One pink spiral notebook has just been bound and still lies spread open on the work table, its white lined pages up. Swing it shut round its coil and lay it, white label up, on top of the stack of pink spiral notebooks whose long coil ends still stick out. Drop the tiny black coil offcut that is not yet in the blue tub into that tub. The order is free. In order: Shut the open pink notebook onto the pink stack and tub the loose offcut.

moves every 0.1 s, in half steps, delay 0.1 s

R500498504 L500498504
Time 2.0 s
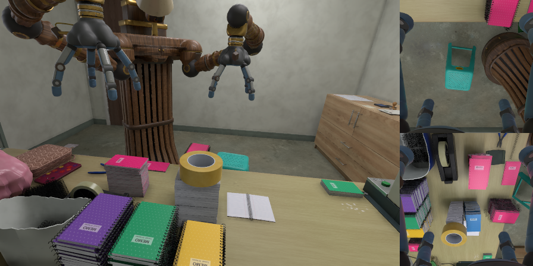C521 R426525398500600500578500563195t500390679i609500679m500609679r391500679e338478450 L532535465500600500422500437195t500610679i610500679m500390679r390500679e569484561

Li503500499r497500499
Li513500495r487500495
Li523500489r477500489
Li529500483r471500483
Li522500484r478500484
Li512500491r489500491
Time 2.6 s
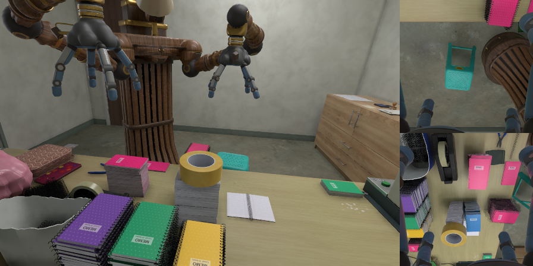C521 R426525399500600500578500563195t500390679i609500679m500609679r391500679e338478450 L531535466500600500422500437195t500610679i633500668m500390679r367500668e569484561

Li505500496r495500496
Li505500496
hold
Ri503500499r497500499 Lr495500496
Ri513500494r487500494
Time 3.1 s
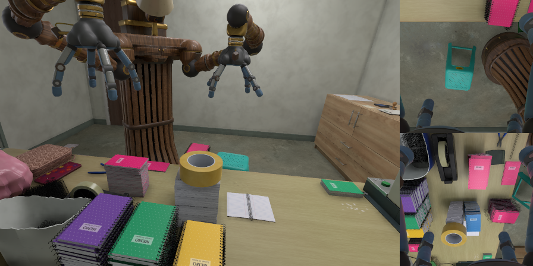C521 R426525398500600500578500563195t500390679i609500679m500609679r391500679e338478450 L532535466500600500422500437195t500610679i645500658m500390679r357500660e569484561

Ri523500489r477500489 Lr498500498
Ri526500486r474500486
Ri521500486r479500486
Ri513500490r487500490
Ri505500496r495500496
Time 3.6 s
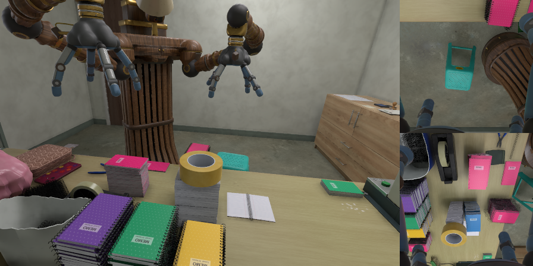C521 R426525399500600500578500563195t500390679i640500663m500609679r360500663e338478450 L532535466500600500422500437195t500610679i646500658m500390679r354500657e569484561

Ri505500496r495500496
Ri504500496r496500496
R493512512498508499500t500506500m500494500 L497502497493502497500
R483536528497520501500t500512500m500489500 L494508487481504495500
R472552541496528500500t500511500m500489500e459512519 L489508489473510492500
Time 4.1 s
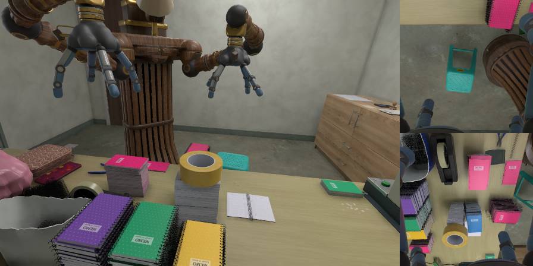C521 R425527400500600499581500559191t500395679i643500661m500605679r357500661e337479451 L531536464501600496422499438195t500610679i646500658m500390679r354500657e569484562

R468558546496532499500t500509500m500489500e453512523 L488504498472516489500
R469560548496534499500t500506500m500489500e453514523 L486504497471518491500
R470562546496532499500t500505500m500489500e457514522 L490508488470514495500
R470564546498532499500t500505500m500489500e462514522 L495514479472510500500
R470564546498534499500t500507500m500489500e463524518 L499516470472508507500
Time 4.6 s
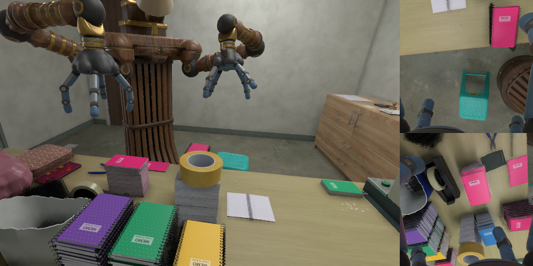C521 R416545412499600495595502531159t500408679i642500661m500587679r358500661e323481458 L528538460506595469414490450195t500610679i646500658m500390679r354500657e575487570

R470564546496534500500t500508500m500489500e461554507 L503516463472504511500
R470562546496532500500t500508500m500489500e463554507 L505516457475500514500
R470562546498532499500t500508500m500489500e466530517 L507520447478496519500
R469562548498534499500t500508500m500488500 L512522440479494522500
R470562546496534500500t500508500m500488500 L517522438480488525500
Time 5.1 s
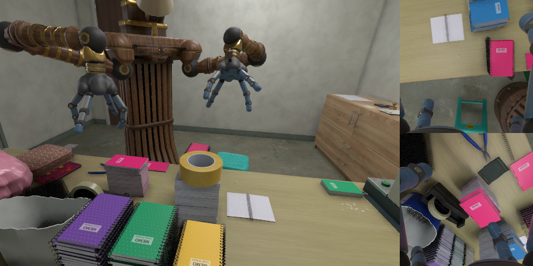C521 R408564424498600492600502498129t500421679i642500661m500570679r358500661e312490464 L529543445495585448417468455195t500610679i646500658m500390679r354500657e580500573

R470562546496532500500t500508500m500488500 L518524436483484528500e503564486
R470562546498532499500t500508500m500488500 L518524434485482529500e497558480
R468562546498532499500t500511500m500487500 L518522436486480527500e493558474
R470560544496532500500t500512500m500487498 L519522437488478526500e491556478
R474554541496530500500t500512500m500487492e485518511 L521520438488478526500e488550474
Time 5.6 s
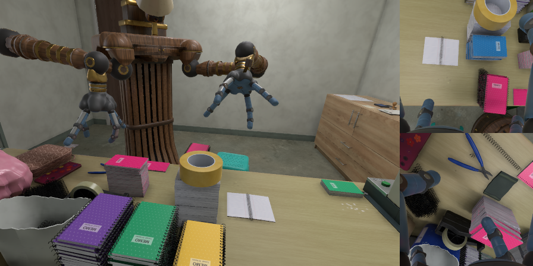C521 R399582436495599489594502466096t500436679i642500661m500551679r358500661e304496470 L533549426484575436436442449195t500610679i646500658m500390679r354500657e580516568

R478544535498524499500t500513499m500488488e490506509 L517518444491480524500e486544474
R484530526498516499500t500513499m500489487e498490506 L515514454492480521500
R488524521498512499500t500513494m500496493 L513514460492482516500e482564474
R492516516500510500500t500512490m500496495 L510508463493486514500e467606462
Rt500510488m500498498 L510510467495486513500e454622457
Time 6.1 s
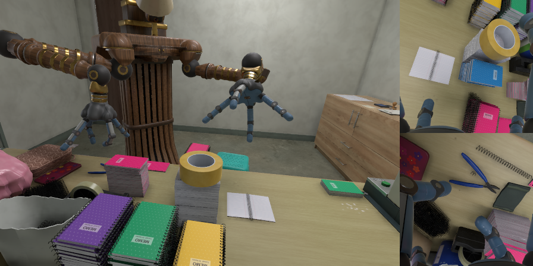C521 R394593444493599488586500448058t500457675i642500661m500535664r358500661e300497474 L537553412482566428459428445195t500610679i646500658m500390679r354500657e576529562

Rt500509493m500497498 L511514472497484514500e448610457
Rt500507499i501500499m500489495r499500499 L511512472496484511500e445594460
R499496502t500499499i504500496m500500501r496500496 L511510464495482513500e430590452
Rt500500496m500503501 L513514454495478519500e407592440
Rt500499497i503500497r497500497 L516522446494474521500e392588436
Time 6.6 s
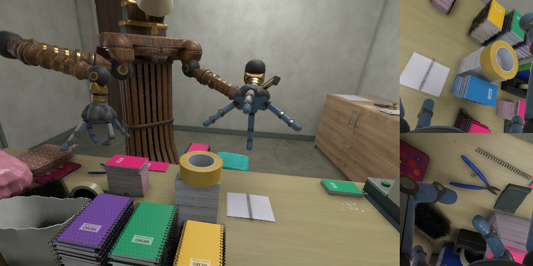C521 R394593444493599488585500447040t500468667i641500662m500527661r359500662e300498474 L540555403483562423475422443195t500610679i646500658m500390679r354500657e562557550

Rt500501498 L517526444494472521500e387570436
L516526446495472519500e387552438
Ri503500497r497500497 L517524449496472518500e388534441
Ri503500497r497500497 L516526451497472518500e391516442
Ri503500497r497500497 L514526452498470516500e394502445
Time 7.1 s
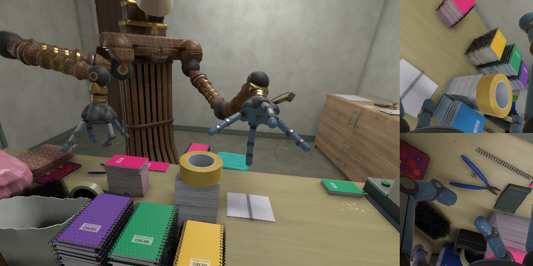C521 R394593444492599489585500447046t500467663i638500664m500533662r362500664e300498474 L546561385490555417508418444195t500610679i646500658m500390679r354500657e533573533

L513526454501470515500e398486447
Ri505500496r495500496 L512524456501472515500e406472450
Ri506500495r494500495 L512524457501474515500e412460454
L511526459500474513500e423452456
Ri505500496r495500496 L508528460500476513500e436444461
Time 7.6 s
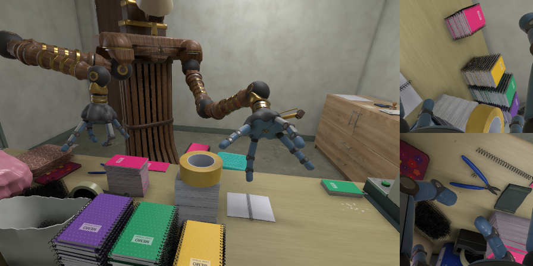C521 R394593444492599489585500447046t500467663i639500663m500533662r361500663e300498474 L552568372501554416535421449195t500610679i646500658m500390679r354500657e508568519

Ri505500496r495500496 L506528462500476511500e448436463
Ri505500496r495500496 L499522470501482509500e463442473
Ri504500496r496500496 L493510485e483466487
hold
Ri503500497r497500497
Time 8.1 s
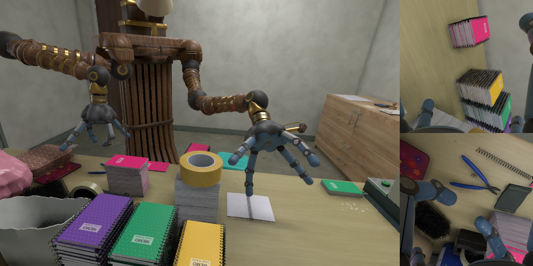C521 R394593444493599489585500447046t500467663i643500660m500533662r357500660e300498474 L553574364507555416548425455195t500610679i646500658m500390679r354500657e496555512

Ri503500497r497500497
L497498503
hold
R500498504i503500497r497500497 L498496506
hold
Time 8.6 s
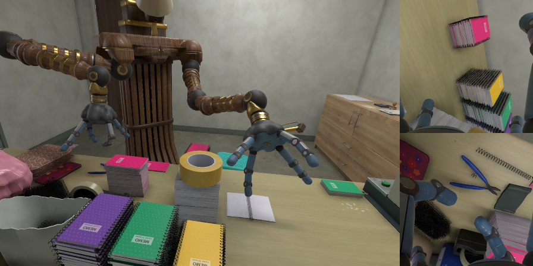C521 R394593444493599489585500447046t500467663i642500662m500533662r358500662e300498474 L553574364508555417548425455195t500610679i646500658m500390679r354500657e495555511

Ri503500497r497500497 L500496506
R501498503i503500497r497500497 L500496504
Ri503500497r497500497
Ri506500495r497500497
R499504502r497500497 L500504504
R499518502i505500496r497500497e502522494 L500518504e504518500
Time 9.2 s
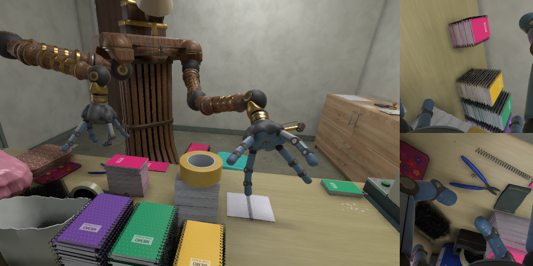C521 R394593444493599489585500448046t500467663i640500663m500533662r361500664e300498474 L553574364508555417548425455195t500610679i646500658m500390679r354500657e495555512

R501536503i503500497r496500496e503540497 L500536504e504536500
R501546503e502550494 L499548502e504544500
R501550503r494500495e502552494 L499548502e504544500
R501550503e502552494 L500548504e504544501
R499544502e501550496 L500544504e504540500
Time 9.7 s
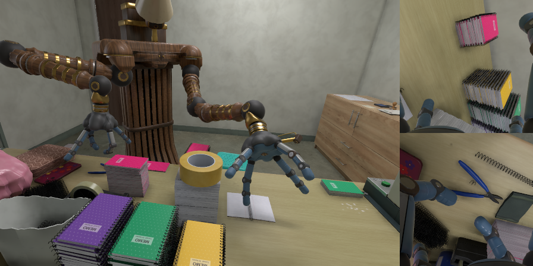C521 R394604444493599489585500447046t500467663i646500658m500533662r363500665e301508473 L553585364508555417548425455195t500610679i646500658m500390679r354500657e495565512

R499536502r495500496e501544498 L501536503e504536500
R501526503r495500496e502536501 L499524502e505532498
R501510503r495500496e503518499 L500510504
Rr496500496e501506496
R499498504r497500497
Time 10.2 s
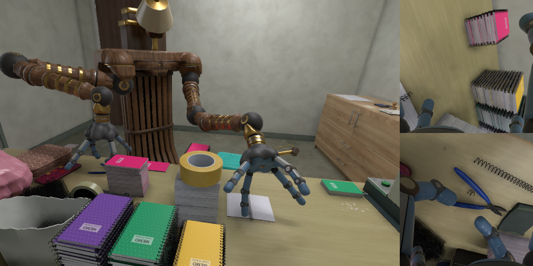C521 R394613444493599489585500447046t500467663i646500657m500533662r357500660e301517474 L553594364508555417548425455195t500610679i646500658m500390679r354500657e495576512

hold
L499500502
L499500502
L503516503498498499500
L506534502e496500499
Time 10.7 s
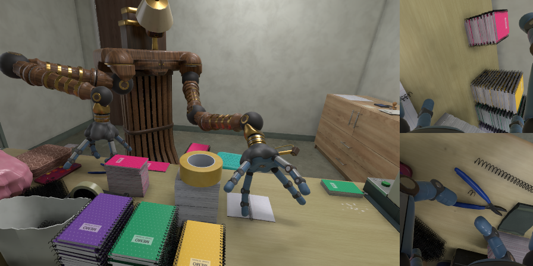C521 R394613444493599489585500447046t500467663i646500657m500533662r354500658e300517474 L553594364508555417548425455195t500610679i646500658m500390679r354500657e495575512

L504532501e495494496
L499518504e497496497
L501510509e494498498
L503502514e490498498
L507500522e485502499
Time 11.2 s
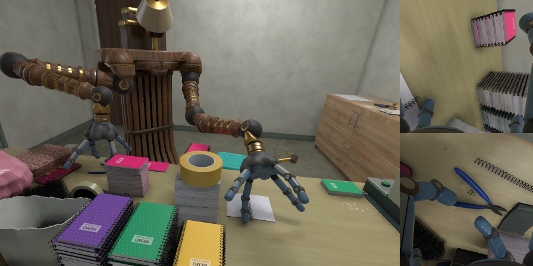C521 R394613444493599489585500447046t500467663i646500657m500533662r354500658e300518474 L554601365509554416548424456195t500610679i646500658m499391679r354500657e492576512

L511498528e481502499
L510500529m501497499e485506499
L511500532m502497499
L511498532
L512498530m502496499
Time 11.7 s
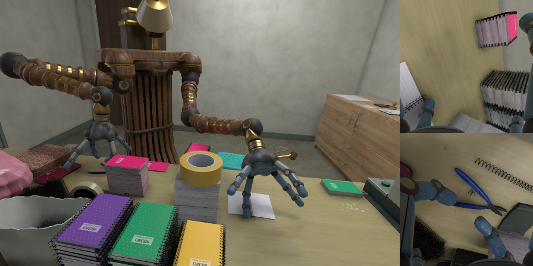C521 R394613444493599489585500447046t500467663i646500657m500533662r354500658e300518474 L556601371509554416549424456195t500610679i646500658m499392680r354500657e487579512

L512500530m502496498
L512500530m502496498
L512500530
L512498530m502494498
L512500530
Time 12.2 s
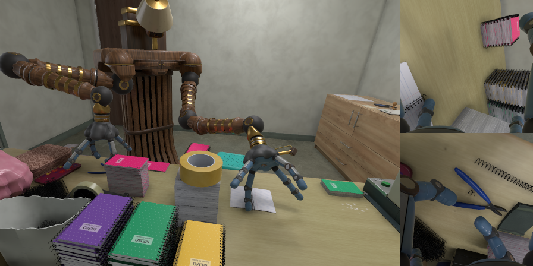C521 R394613444493599489585500447046t500467663i646500657m500533662r354500658e300518473 L560601379509554416549424456195t500610679i646500658m499392679r354500657e484584514

L512500530m502495498
L512500530m503495498
L512500530
L512500530
L512500530m503494498
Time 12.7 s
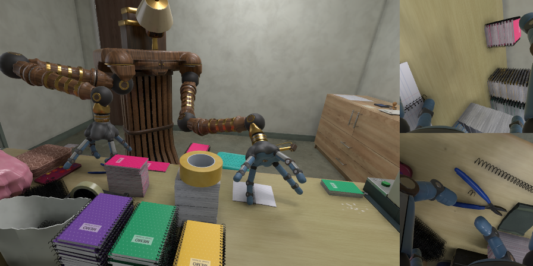C521 R394613444493599489585500447046t500467663i646500657m500533662r354500658e300518473 L562601387509554416549424456195t500610679i646500658m499391679r354500657e482588515

L512500530
L512500530
L512500530
L511500528m504494498
L509502522
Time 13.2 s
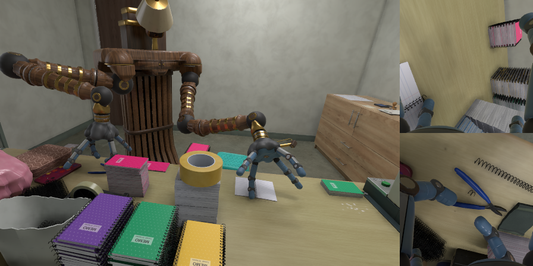C521 R394613444493599489585500447046t500467663i646500657m500533662r354500658e300518473 L566601395509554416549424456195t500610679i646500658m500390679r354500657e481591517

L507502515m504494497
hold
hold
hold
L505500510
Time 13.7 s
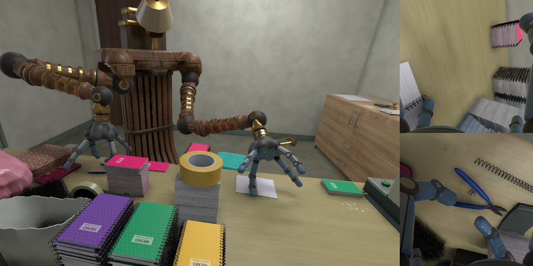C521 R394613444493599489585500447046t500467663i646500657m500533662r354500658e300518473 L567601398509554416549425456195t500610679i646500658m500391679r354500657e481592517

L508500518
L512500526
L514500531
L515502533
L513502533
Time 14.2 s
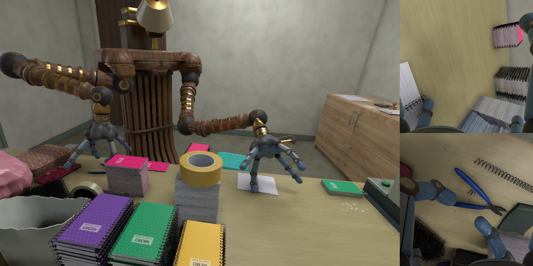C521 R394613444493599489585500448046t500467663i646500657m500533662r354500658e300518473 L570600403509554416549425456195t500610679i646500658m500390679r354500657e481594518

L515502533
L515502533
L515502533
L515500533
L515500533m503493497
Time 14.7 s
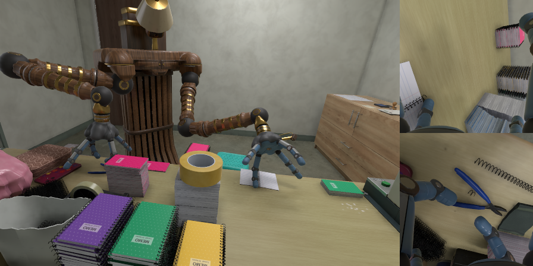C521 R394613444493599489585500447046t500467663i646500657m500533662r354500658e300518473 L573601412509554416549425456195t500610679i646500658m500391679r354500657e482597520

L516502532
L512502524
L507500515
L500488506
L496476505501502498500m503494498
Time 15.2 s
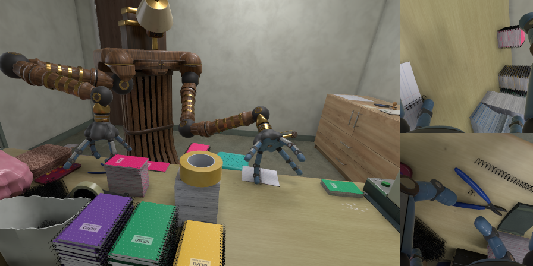C521 R394613444493599489585500447046t500467663i646500657m500533662r354500658e300518473 L577600419509554416549425456195t500610679i646500658m501389678r354500657e483598521

L502474522497510490500m500499500
L513482545496520483500m498504502
L518486560494526481500m497505502
R501498503 L519486563494526481500m498504502
L517490564494526481500
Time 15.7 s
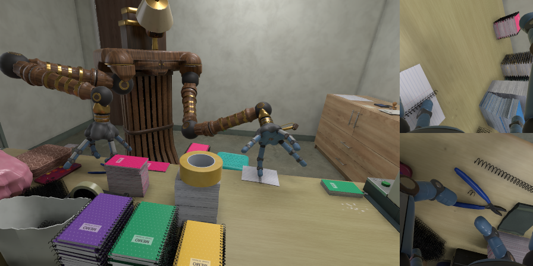C521 R394613444493599489585500448046t500467663i646500657m500533662r354500658e300518474 L579595429503551414532418452195t500610679i646500658m500388678r354500657e487601522

L517490564494528481500
L518490566494528481500m500501500
L517494568494526483500
L517502568494526483500
L517516564496524483500
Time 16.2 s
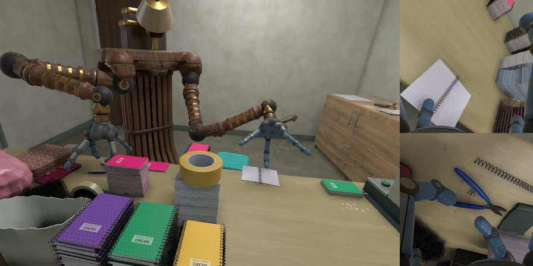C521 R394613444493599489585500447046t500467663i646500657m500533662r354500658e300518474 L582593445492548412506413452195t500610679i646500658m500390679r354500657e497606527

L511540545497516490500
L504558518499508497500
L498548489498504499500
L495526468
L493508463
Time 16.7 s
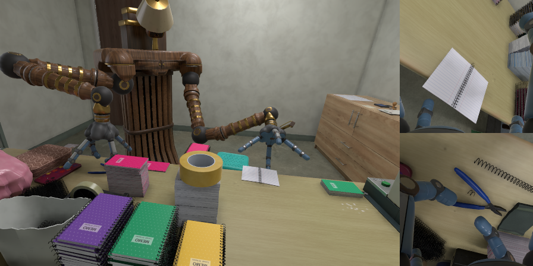C521 R394613444493599489585500447046t500467663i646500657m500533662r354500658e300518474 L584605451485546413492411454195t500610679i646500658m500390679r354500657e501613533

L495500468
L497498484
L499498497
hold
hold
hold
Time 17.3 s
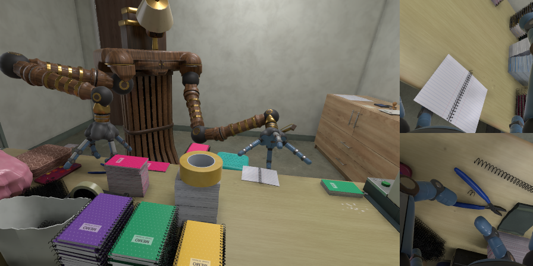C521 R394613444493599489585500448046t500467663i646500657m500533662r354500658e300518473 L583605445485546413492411454195t500610679i646500658m500390679r354500657e500612532

hold
L501500503
hold
L502498501
hold
L501498503
hold
L504492508496500500500t500495500m500505500
L512482519486500503500t500489500m500511500
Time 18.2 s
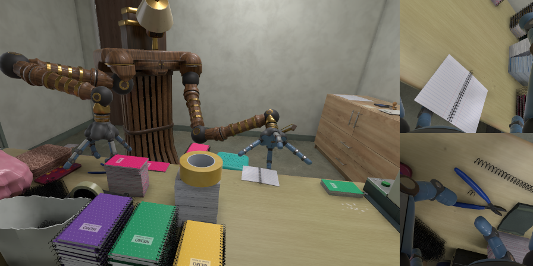C521 R394613444493599489585500447046t500467663i646500657m500533662r354500658e300518473 L583605445485546413492411454195t500610679i646500658m500390679r354500657e501612532

L514472526477502504500t500488500m500512500
L509466527474502505500t500491500m500511500
L499462525474502505500t500494500m500511500
L486464525475502503500t500495500m500511500
L475470527474504505500t500495500m500511500
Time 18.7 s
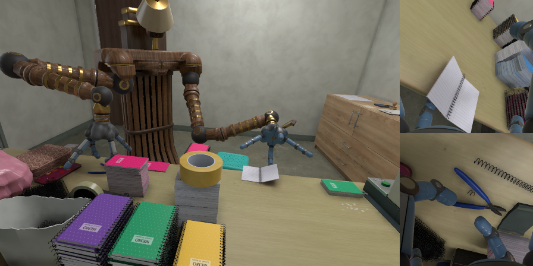C521 R394613444493599489585500447046t500467663i646500657m500533662r354500658e300518473 L585598450483530406495405470170t500595679i646500658m500405679r354500657e500612533

L467480530474504505500t500493500m500512500
L462490533474502505500t500492500m500512500
L458502533474502505500t500492500m500512500
L455514530479504505500t500492500m500512500
L456524526t500492500m500512500
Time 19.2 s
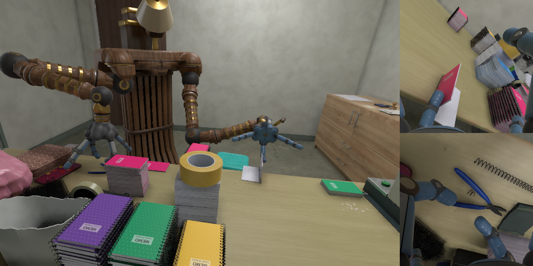C521 R394613444493599489585500447046t500467663i646500657m500533662r354500658e300518473 L575592459481504402499400496138t500583679i646500658m500425679r354500657e490618536

L465534530t500492500m500512500
L482544542t500492500m500512500e484546549
L495556547t500491500m500512500e499556564
L502566539t500489500m500512500
L503570525t500488500m500512500
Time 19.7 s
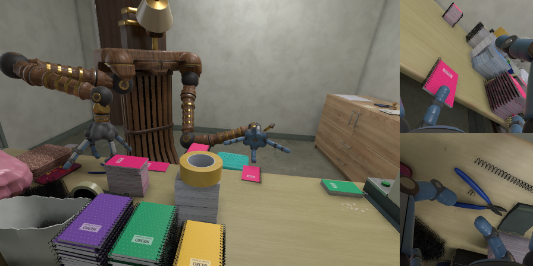C521 R394613444493599489585500447046t500467663i646500657m500533662r354500658e300518473 L568603469480500402500400500107t500570679i646500658m500443679r354500657e483630548

L503572510t500488500m500512500
L500564500t500487500m500513500
L497550490500500500500t500487500m500513500
L496534483t500487500m500513500
L494522481t500487500m500513500
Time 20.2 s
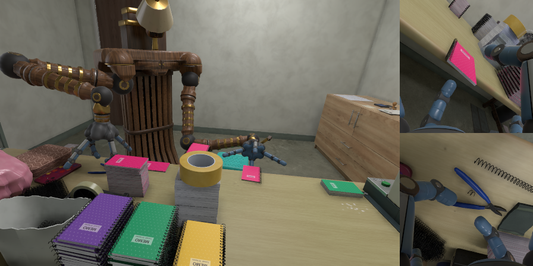C521 R394613444493599489585500447046t500467663i646500657m500533662r354500658e300518473 L568621470479499402500400501068t500550679i646500658m500462679r354500657e481636555

L496510483t500487499m500506499
Lt500487499m500505499
L500500500t500488500
Lt500497498i498500501m500510496r502500502
Lt500499500i500500499m500501500r501500500
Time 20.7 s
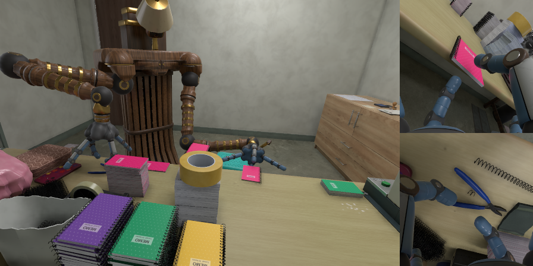C521 R394613444493599489585500448046t500467663i646500657m500533662r354500658e300518473 L567624467479500402500400500035t500529679i646500658m500474679r354500657e481636555

L499498497t500496501i501500499m500503501r500500499
L499498491t500498501m500501502r499500499
L499498487t500495500m500504501
L499498487t500495500m500505500
L499498491t500495500m500506500
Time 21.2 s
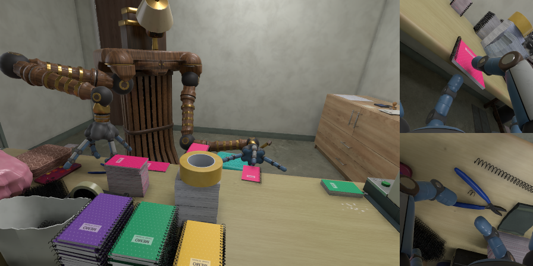C521 R394613444493599489585500447046t500467663i646500657m500533662r354500658e300518473 L567624465479500402500400500026t500525679i646500657m500479679r354500657e481635555

Lt500495500m500506500
L500500500t500495500m500506500
Lt500495500m500506499
L500498500t500495500m500506499
Lt500495500m500506500
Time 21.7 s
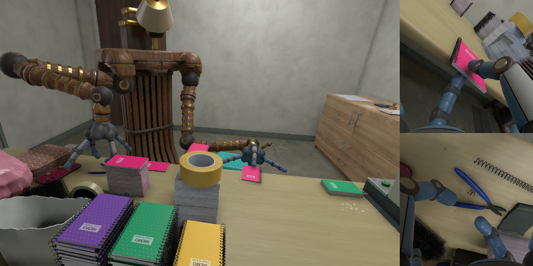C521 R394613444493599489585500447046t500467663i646500657m500533662r354500658e300518473 L567624463479500402500400500009t500516679i646500657m500488679r354500657e481635554

L499498502t500495500m500505500
Lt500498499m500504498
Lt500492495i496500504m500512492r504500504
L499490502t500487491i493500506m500520486r507500506
L495470502t500485490i493500506m500522484r508500506
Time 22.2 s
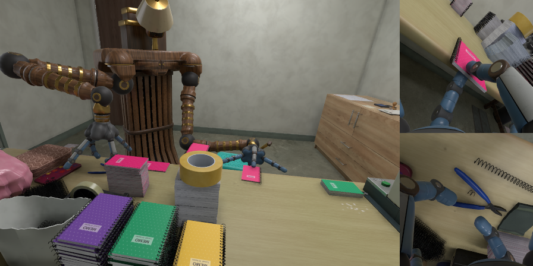C521 R394613444493599489585500447046t500467663i646500657m500533662r354500658e300518473 L567624463479500402500400500002t500513680i646500657m500491680r354500658e480635554

L490446503t500485491i492500506m500522485r508500506
L489424502i492500506r508500506e492482476
L484410503i492500506r508500505
L478402502i492500505r508500505
L467404503498498499500i492500505r508500505
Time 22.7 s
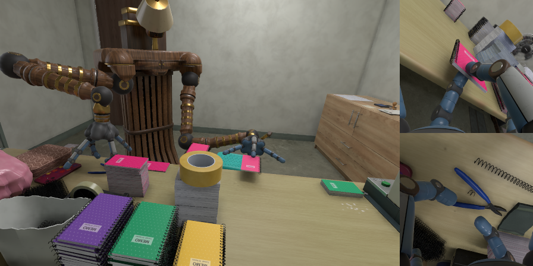C521 R394613444493599489585500447046t500467663i646500657m500533662r354500658e300518473 L564608463480500402500400500000t500512678i633500668m500493678r368500668e479631549

L447412504i492500505m500521486r508500505
L428430505i492500505r509500505
L411456503499498502500e430504514
L404478505
L402492504498500499500i499500500r504500501e431530559
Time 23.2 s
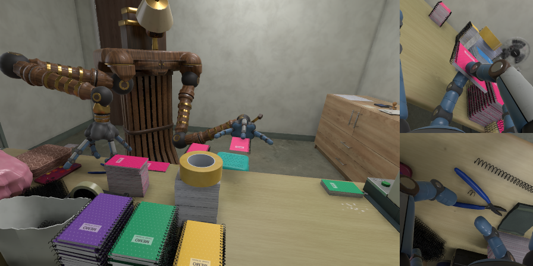C521 R394613444493599489585500447046t500467663i646500657m500533662r354500658e301518473 L547588463482500402500400500000t500512679i622500675m500493678r380500675e467630548

L406500505e436532568
L411504505498500499500
L411504503i497500501e420500543
L416504503e420490532
L422504503500500500500i496500501
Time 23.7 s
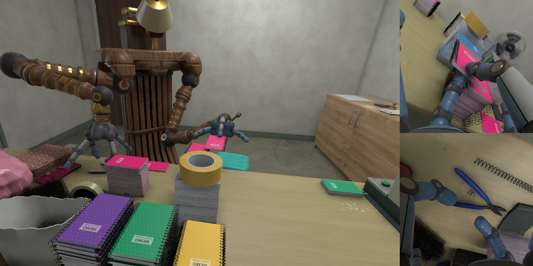C521 R394613444493599489585500447046t500467663i646500657m500533662r354500658e301518473 L524588464483499401500400501000t500512678i620500675m500493678r384500677e446635564

L435504503
L447502506
L471502504
hold
L499498502
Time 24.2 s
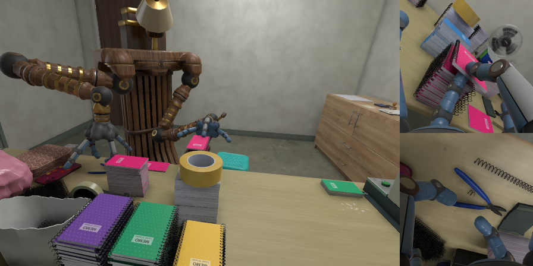C521 R394613444493599489585500447046t500467663i646500657m500533662r354500658e301518473 L505589465484499401500400501000t500512679i615500677m500493678r384500676e431633573

hold
hold
hold
L501510503
L501520503
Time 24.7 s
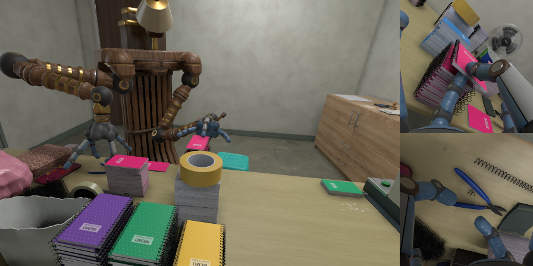C521 R394613444493599489585500447046t500467663i646500657m500533662r354500658e301518473 L505589465483499401500400501000t500512679i615500677m500493678r384500676e431633573

L499518502500498500500
L499514502
L499508502
L501504503
L501502503
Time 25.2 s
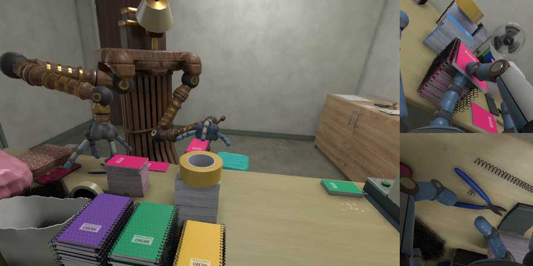C521 R394613444493599489585500447046t500467663i646500657m500533662r354500658e301518473 L505593465484500401500400500000t500512678i615500677m500493678r384500676e430633575

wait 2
Lt500492496m500511494
L501500503t500501500m500501500
Lm500499500
Lt500501499m500499499
Lt500501499m500498499
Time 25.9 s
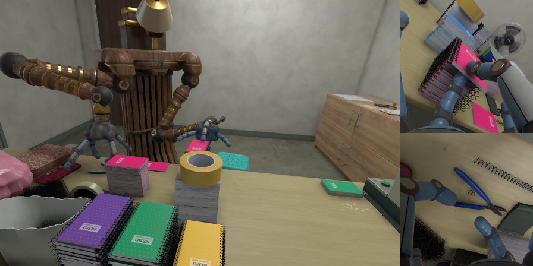C521 R394613444493599489585500447046t500467663i646500657m500533662r354500658e301518473 L505594465484500401500400500003t500514679i615500677m500491679r384500676e430634576

Lt500502499i502500499m500497499r498500499
Lt500508500i513500493m500489500r487500493
Lt500506500i517500491m500491500r483500491
Lt500503501i521500487r479500487
Li513500491m500498501r487500491
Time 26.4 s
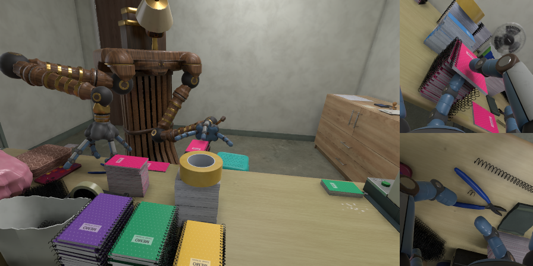C521 R394613444493599489585500447046t500467663i646500657m500533662r354500658e301518473 L505594465484500401500400500019t500520678i629500669m500482678r370500669e430634576

L502498507i510500493r489500492
L503500516i507500495r493500495
L502498524i505500496r494500496
L501494532i503500497
L500488530i502500498e480482484
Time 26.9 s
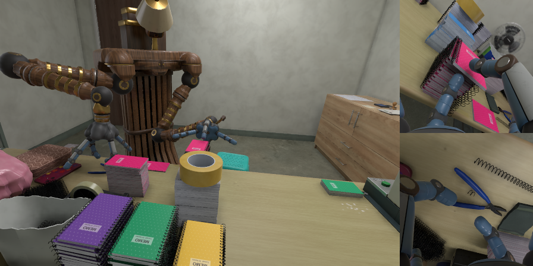C521 R394613444493599489585500447046t500467663i646500657m500533662r354500658e301518473 L505594467484500401500400500020t500520679i643500660m500480679r355500658e429634577

L497474520r499500499e478472468
L494472504e490482475
L494480493i501500500
L497488486
L497494480
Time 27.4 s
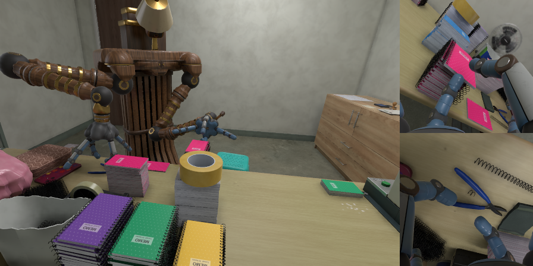C521 R394613444493599489585500447046t500467663i646500657m500533662r354500658e301518473 L504589470484500401500400500020t500520679i646500657m500481679r356500659e426630572

L495498479
L494500481
L497498486
L498498493
L499498497
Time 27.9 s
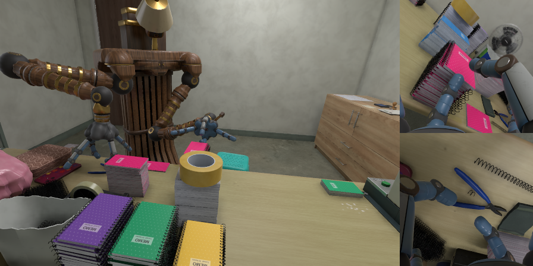C521 R394613444493599489585500447046t500467663i646500657m500533662r354500658e301518473 L503589465484500401500400500019t500520679i646500658m500481679r356500659e426629570

hold
hold
hold
R504522501498488499500t500504500m500495500 L512482524
R508544501498480499500t500510500m500489500 L528466545
R506546502498486499500t500510500 L540456541
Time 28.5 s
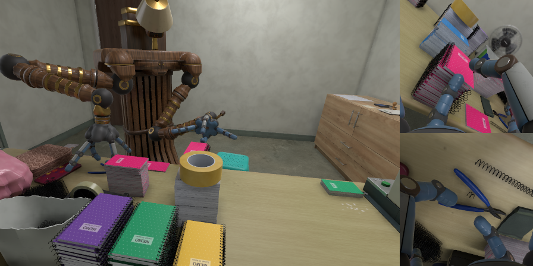C521 R394615444493599488587500451044t500468663i646500657m500532662r354500658e301519473 L504587466484500401500400500019t500520679i646500658m500481679r356500659e426629569

R501536503t500505500m500495500 L549452529
R501524503t500502499m500498499 L547456522
R501512503t500504497i495500504m500494496r505500504 L540462519
R499506502t500501499i500500501m500498499r500500501 L523478513
R499504504t500502499i497500503m500496498r503500503 L507492505
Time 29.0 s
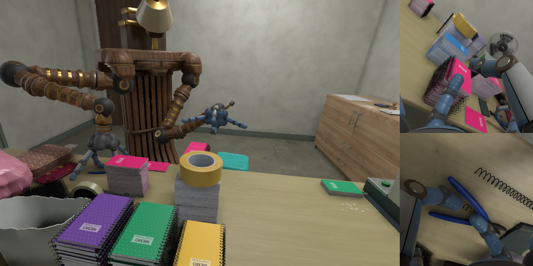C521 R395624444494599487590499456023t500479662i645500658m500522661r355500658e301526470 L516576473484500401500400500019t500520679i646500658m500481679r356500659e439629558

Rt500503498i493500506m500495497r507500506 L499498502
Rm500495498
Rt500498502i504500496m500504504r496500496
Rm500507506
Rt500499503i507500494m500503505
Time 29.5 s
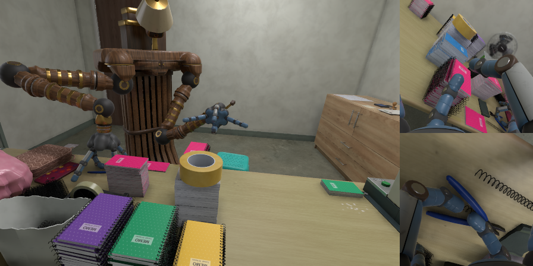C521 R395625444494599487590499456017t500480661i641500661m500518660r359500662e301527471 L517575474484500401500400500019t500520679i646500658m500481679r356500659e440628557

Rt500503501m500497501
Rt500504501m500496501
Rt500505500m500495500
Rt500504500m500495500
Rt500505500m500495500
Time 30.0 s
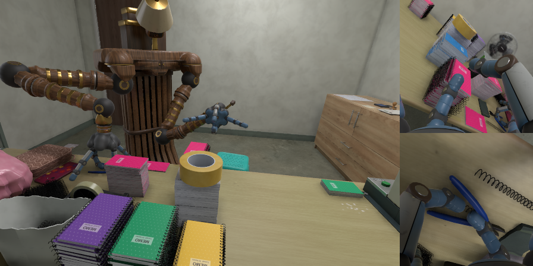C521 R395625444494599487590499456012t500484663i646500657m500516663r354500657e301527471 L517575474484500401500400500019t500520679i646500658m500481679r356500659e440628557

Rt500500499i499500501m500499498r501500501
Rt500502497i494500505m501496496r504500504
Ri493500506r507500506
Ri492500506r508500506
Rt500502499i492500506m500496498r508500506
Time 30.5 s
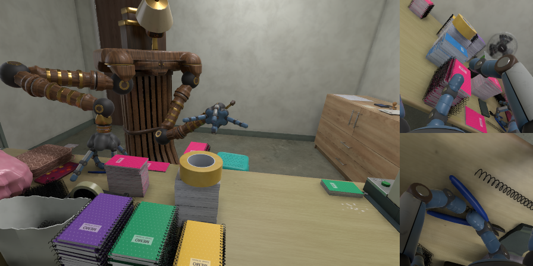C521 R395625444495599487590499456009t500485662i641500662m500514662r359500662e301527471 L517575474484500401500400500019t500520679i646500658m500481679r356500659e440629557

Ri492500506r508500506
Ri492500505r508500505
Ri492500505r508500505
R499494502t500503499i492500505r508500505e508490496
R500486500i492500505r507500504
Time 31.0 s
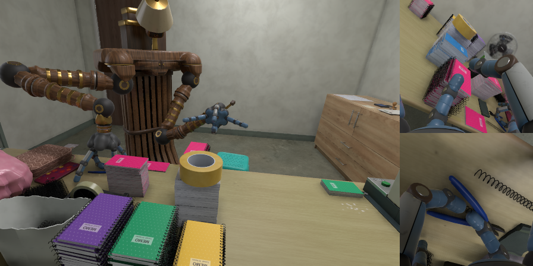C521 R395625444495599487590499456009t500485662i631500668m499514662r372500670e300527471 L517575474484500401500400500019t500520679i646500658m500481679r356500659e440628557

R500478500i492500505r506500503
R498470499i492501505r504500502
R500454496
R501436492
R502416488
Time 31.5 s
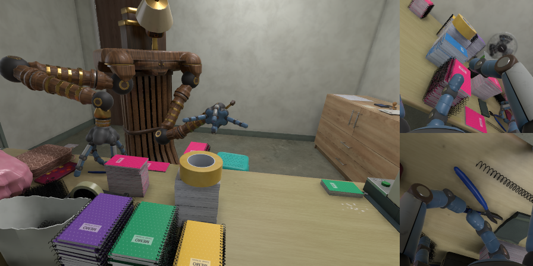C521 R395616443494599487590499456009t500486662i624500674m500514662r379500674e300521472 L517575474484500401500400500019t500520679i646500658m500481679r356500659e440628557

R503402482500502500500e504440518
R504398472500504500500e507442515
R507402460499506497500e507462509
R507412443500512496500e503506493
R507422430498516495500e510518480
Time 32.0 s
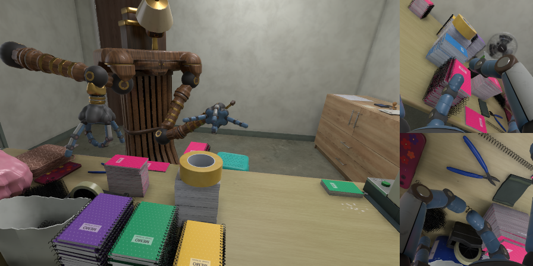C521 R396593437495599486589498454009t500486663i622500674m500514662r379500674e301508477 L517575474484500401500400500019t500520679i646500658m500481679r356500659e440628557

R510440416496518494500e518504475
R512454406495522492500e526496471
R511468402495524492500e527502467
R511482397495526492500e530506464
R512492395493526491500e531512463
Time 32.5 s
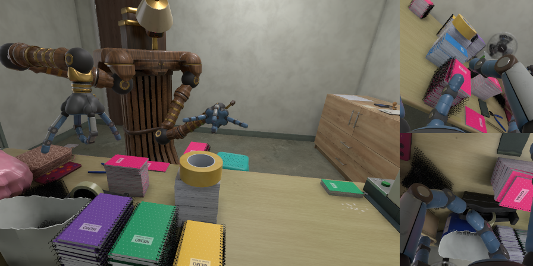C521 R399578413499599485578491438009t500486662i622500674m500514662r379500674e306509470 L517575474484500401500400500019t500520679i646500658m500481679r356500659e440628558

R513494396491526490500e532518461
R513496396492526488500e534518461
R512498395493528489500e536518462
R512496395493528491500e541518460
R513496398491526490500e543518460
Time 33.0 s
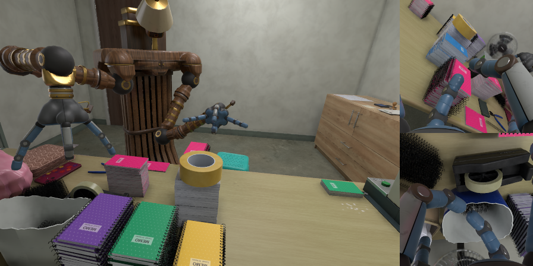C521 R402576380505598481556481419009t500486662i622500674m500514662r379500674e316513459 L517575474484500401500400500019t500520679i646500658m500481679r356500659e440628557

R511498404493524491500e541518464
R510496412492522493500e543516465
R509496424492520493500e539514470
R508496434494518493500
R506496445493514495500
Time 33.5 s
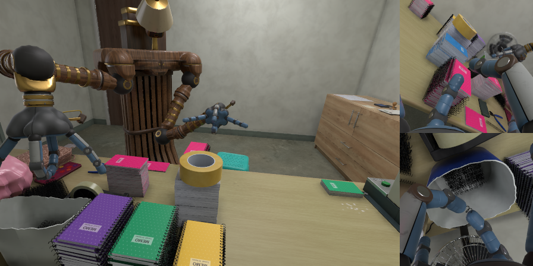C521 R405576357508597476538475411009t500486663i622500674m500514662r379500674e328516449 L517575474484500401500400500019t500520679i646500658m500481679r356500659e440628558

R505498457494512498500
R502500477t500503497m501497498
hold
R499496504498500499500
R499496504498500499500
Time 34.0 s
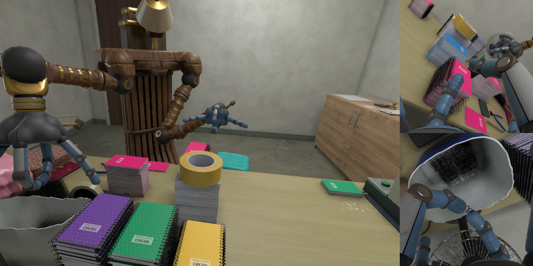C521 R406576347508596473529472409009t500486662i622500674m500514662r379500674e334518445 L517575474484500401500400500019t500520679i646500658m500481679r356500659e440628558

Rt500502499m500497499
R501496503t500501500m500499500
R501494503t500499500m500501500
R499492502m500501499
R500490506t500498499m500502499
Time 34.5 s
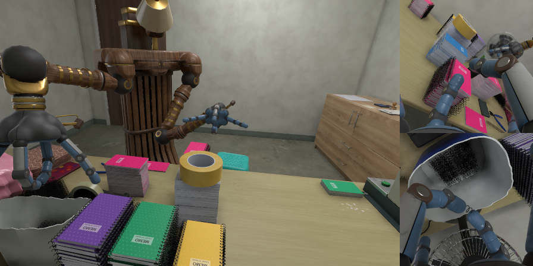C521 R406576347508596472529471409010t500486662i622500674m500515663r379500674e333518446 L517575474484500401500400500019t500520679i646500658m500481679r356500659e440628558

R503484531t500497500m500502500
R507476556t500494500i504500498m500506500r495500498e476482519
R507466573t500489501i514500491m500511500r486500492e469472527
R508462580t500485501i516500490m500515500r484500490e468474529
R509464578t500485506i514500490m500517508r485500489e473478526
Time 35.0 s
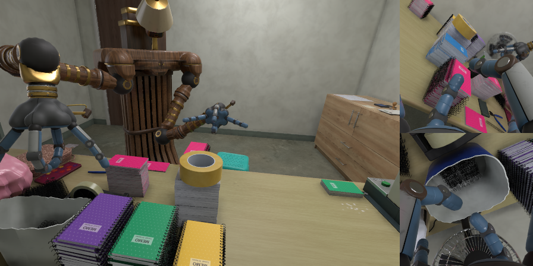C521 R407571357508596472529471409024t500478662i627500672m500522662r373500672e328514450 L517575474484500401500400500019t500520679i646500658m500481679r356500659e440628558

R509470572t500487510i511500491m500513509r489500491e479480522
R508472565t500494506r492500494e481480521
R505476555t500496503i505500496r495500496
R505484532t500499500
R502494511t500497502i501500499
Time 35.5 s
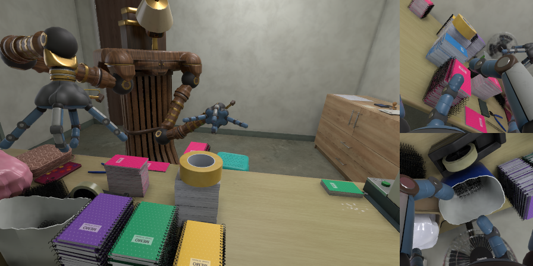C521 R409563376508595471529470409059t500460671i646500658m500539671r355500658e321507458 L517575474484500401500400500019t500520679i646500658m500481679r356500659e440628557

Rt500501499
Rt500502498
Rt500501499i503500497
hold
R500494504
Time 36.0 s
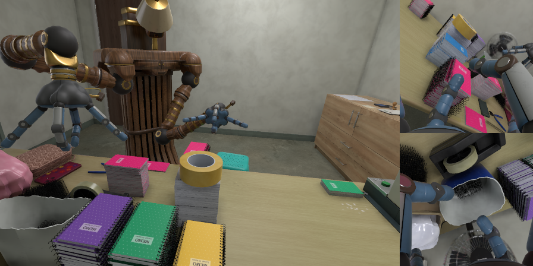C521 R410563377508596472529471409059t500461670i643500660m500539671r354500658e321507458 L517575474484500401500400500019t500520679i646500658m500481679r356500659e440628557

hold
hold
hold
hold
hold
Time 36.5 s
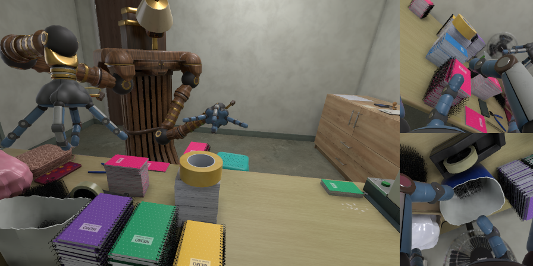C521 R410562377508596472529471409059t500461671i643500660m500539671r354500658e321507458 L517575474484500401500400500019t500520679i646500658m500481679r356500659e440628557

hold
hold
hold
hold
hold
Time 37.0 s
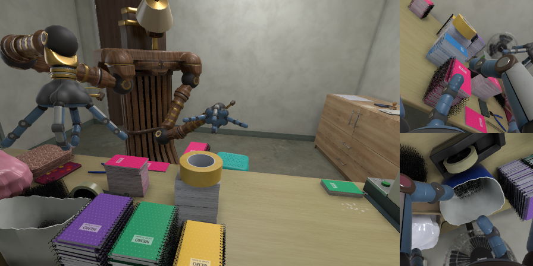C521 R410562377508596472529471409059t500461671i643500660m500539671r354500658e321507458 L517575474484500401500400500019t500520679i646500658m500481679r356500659e440628557

done
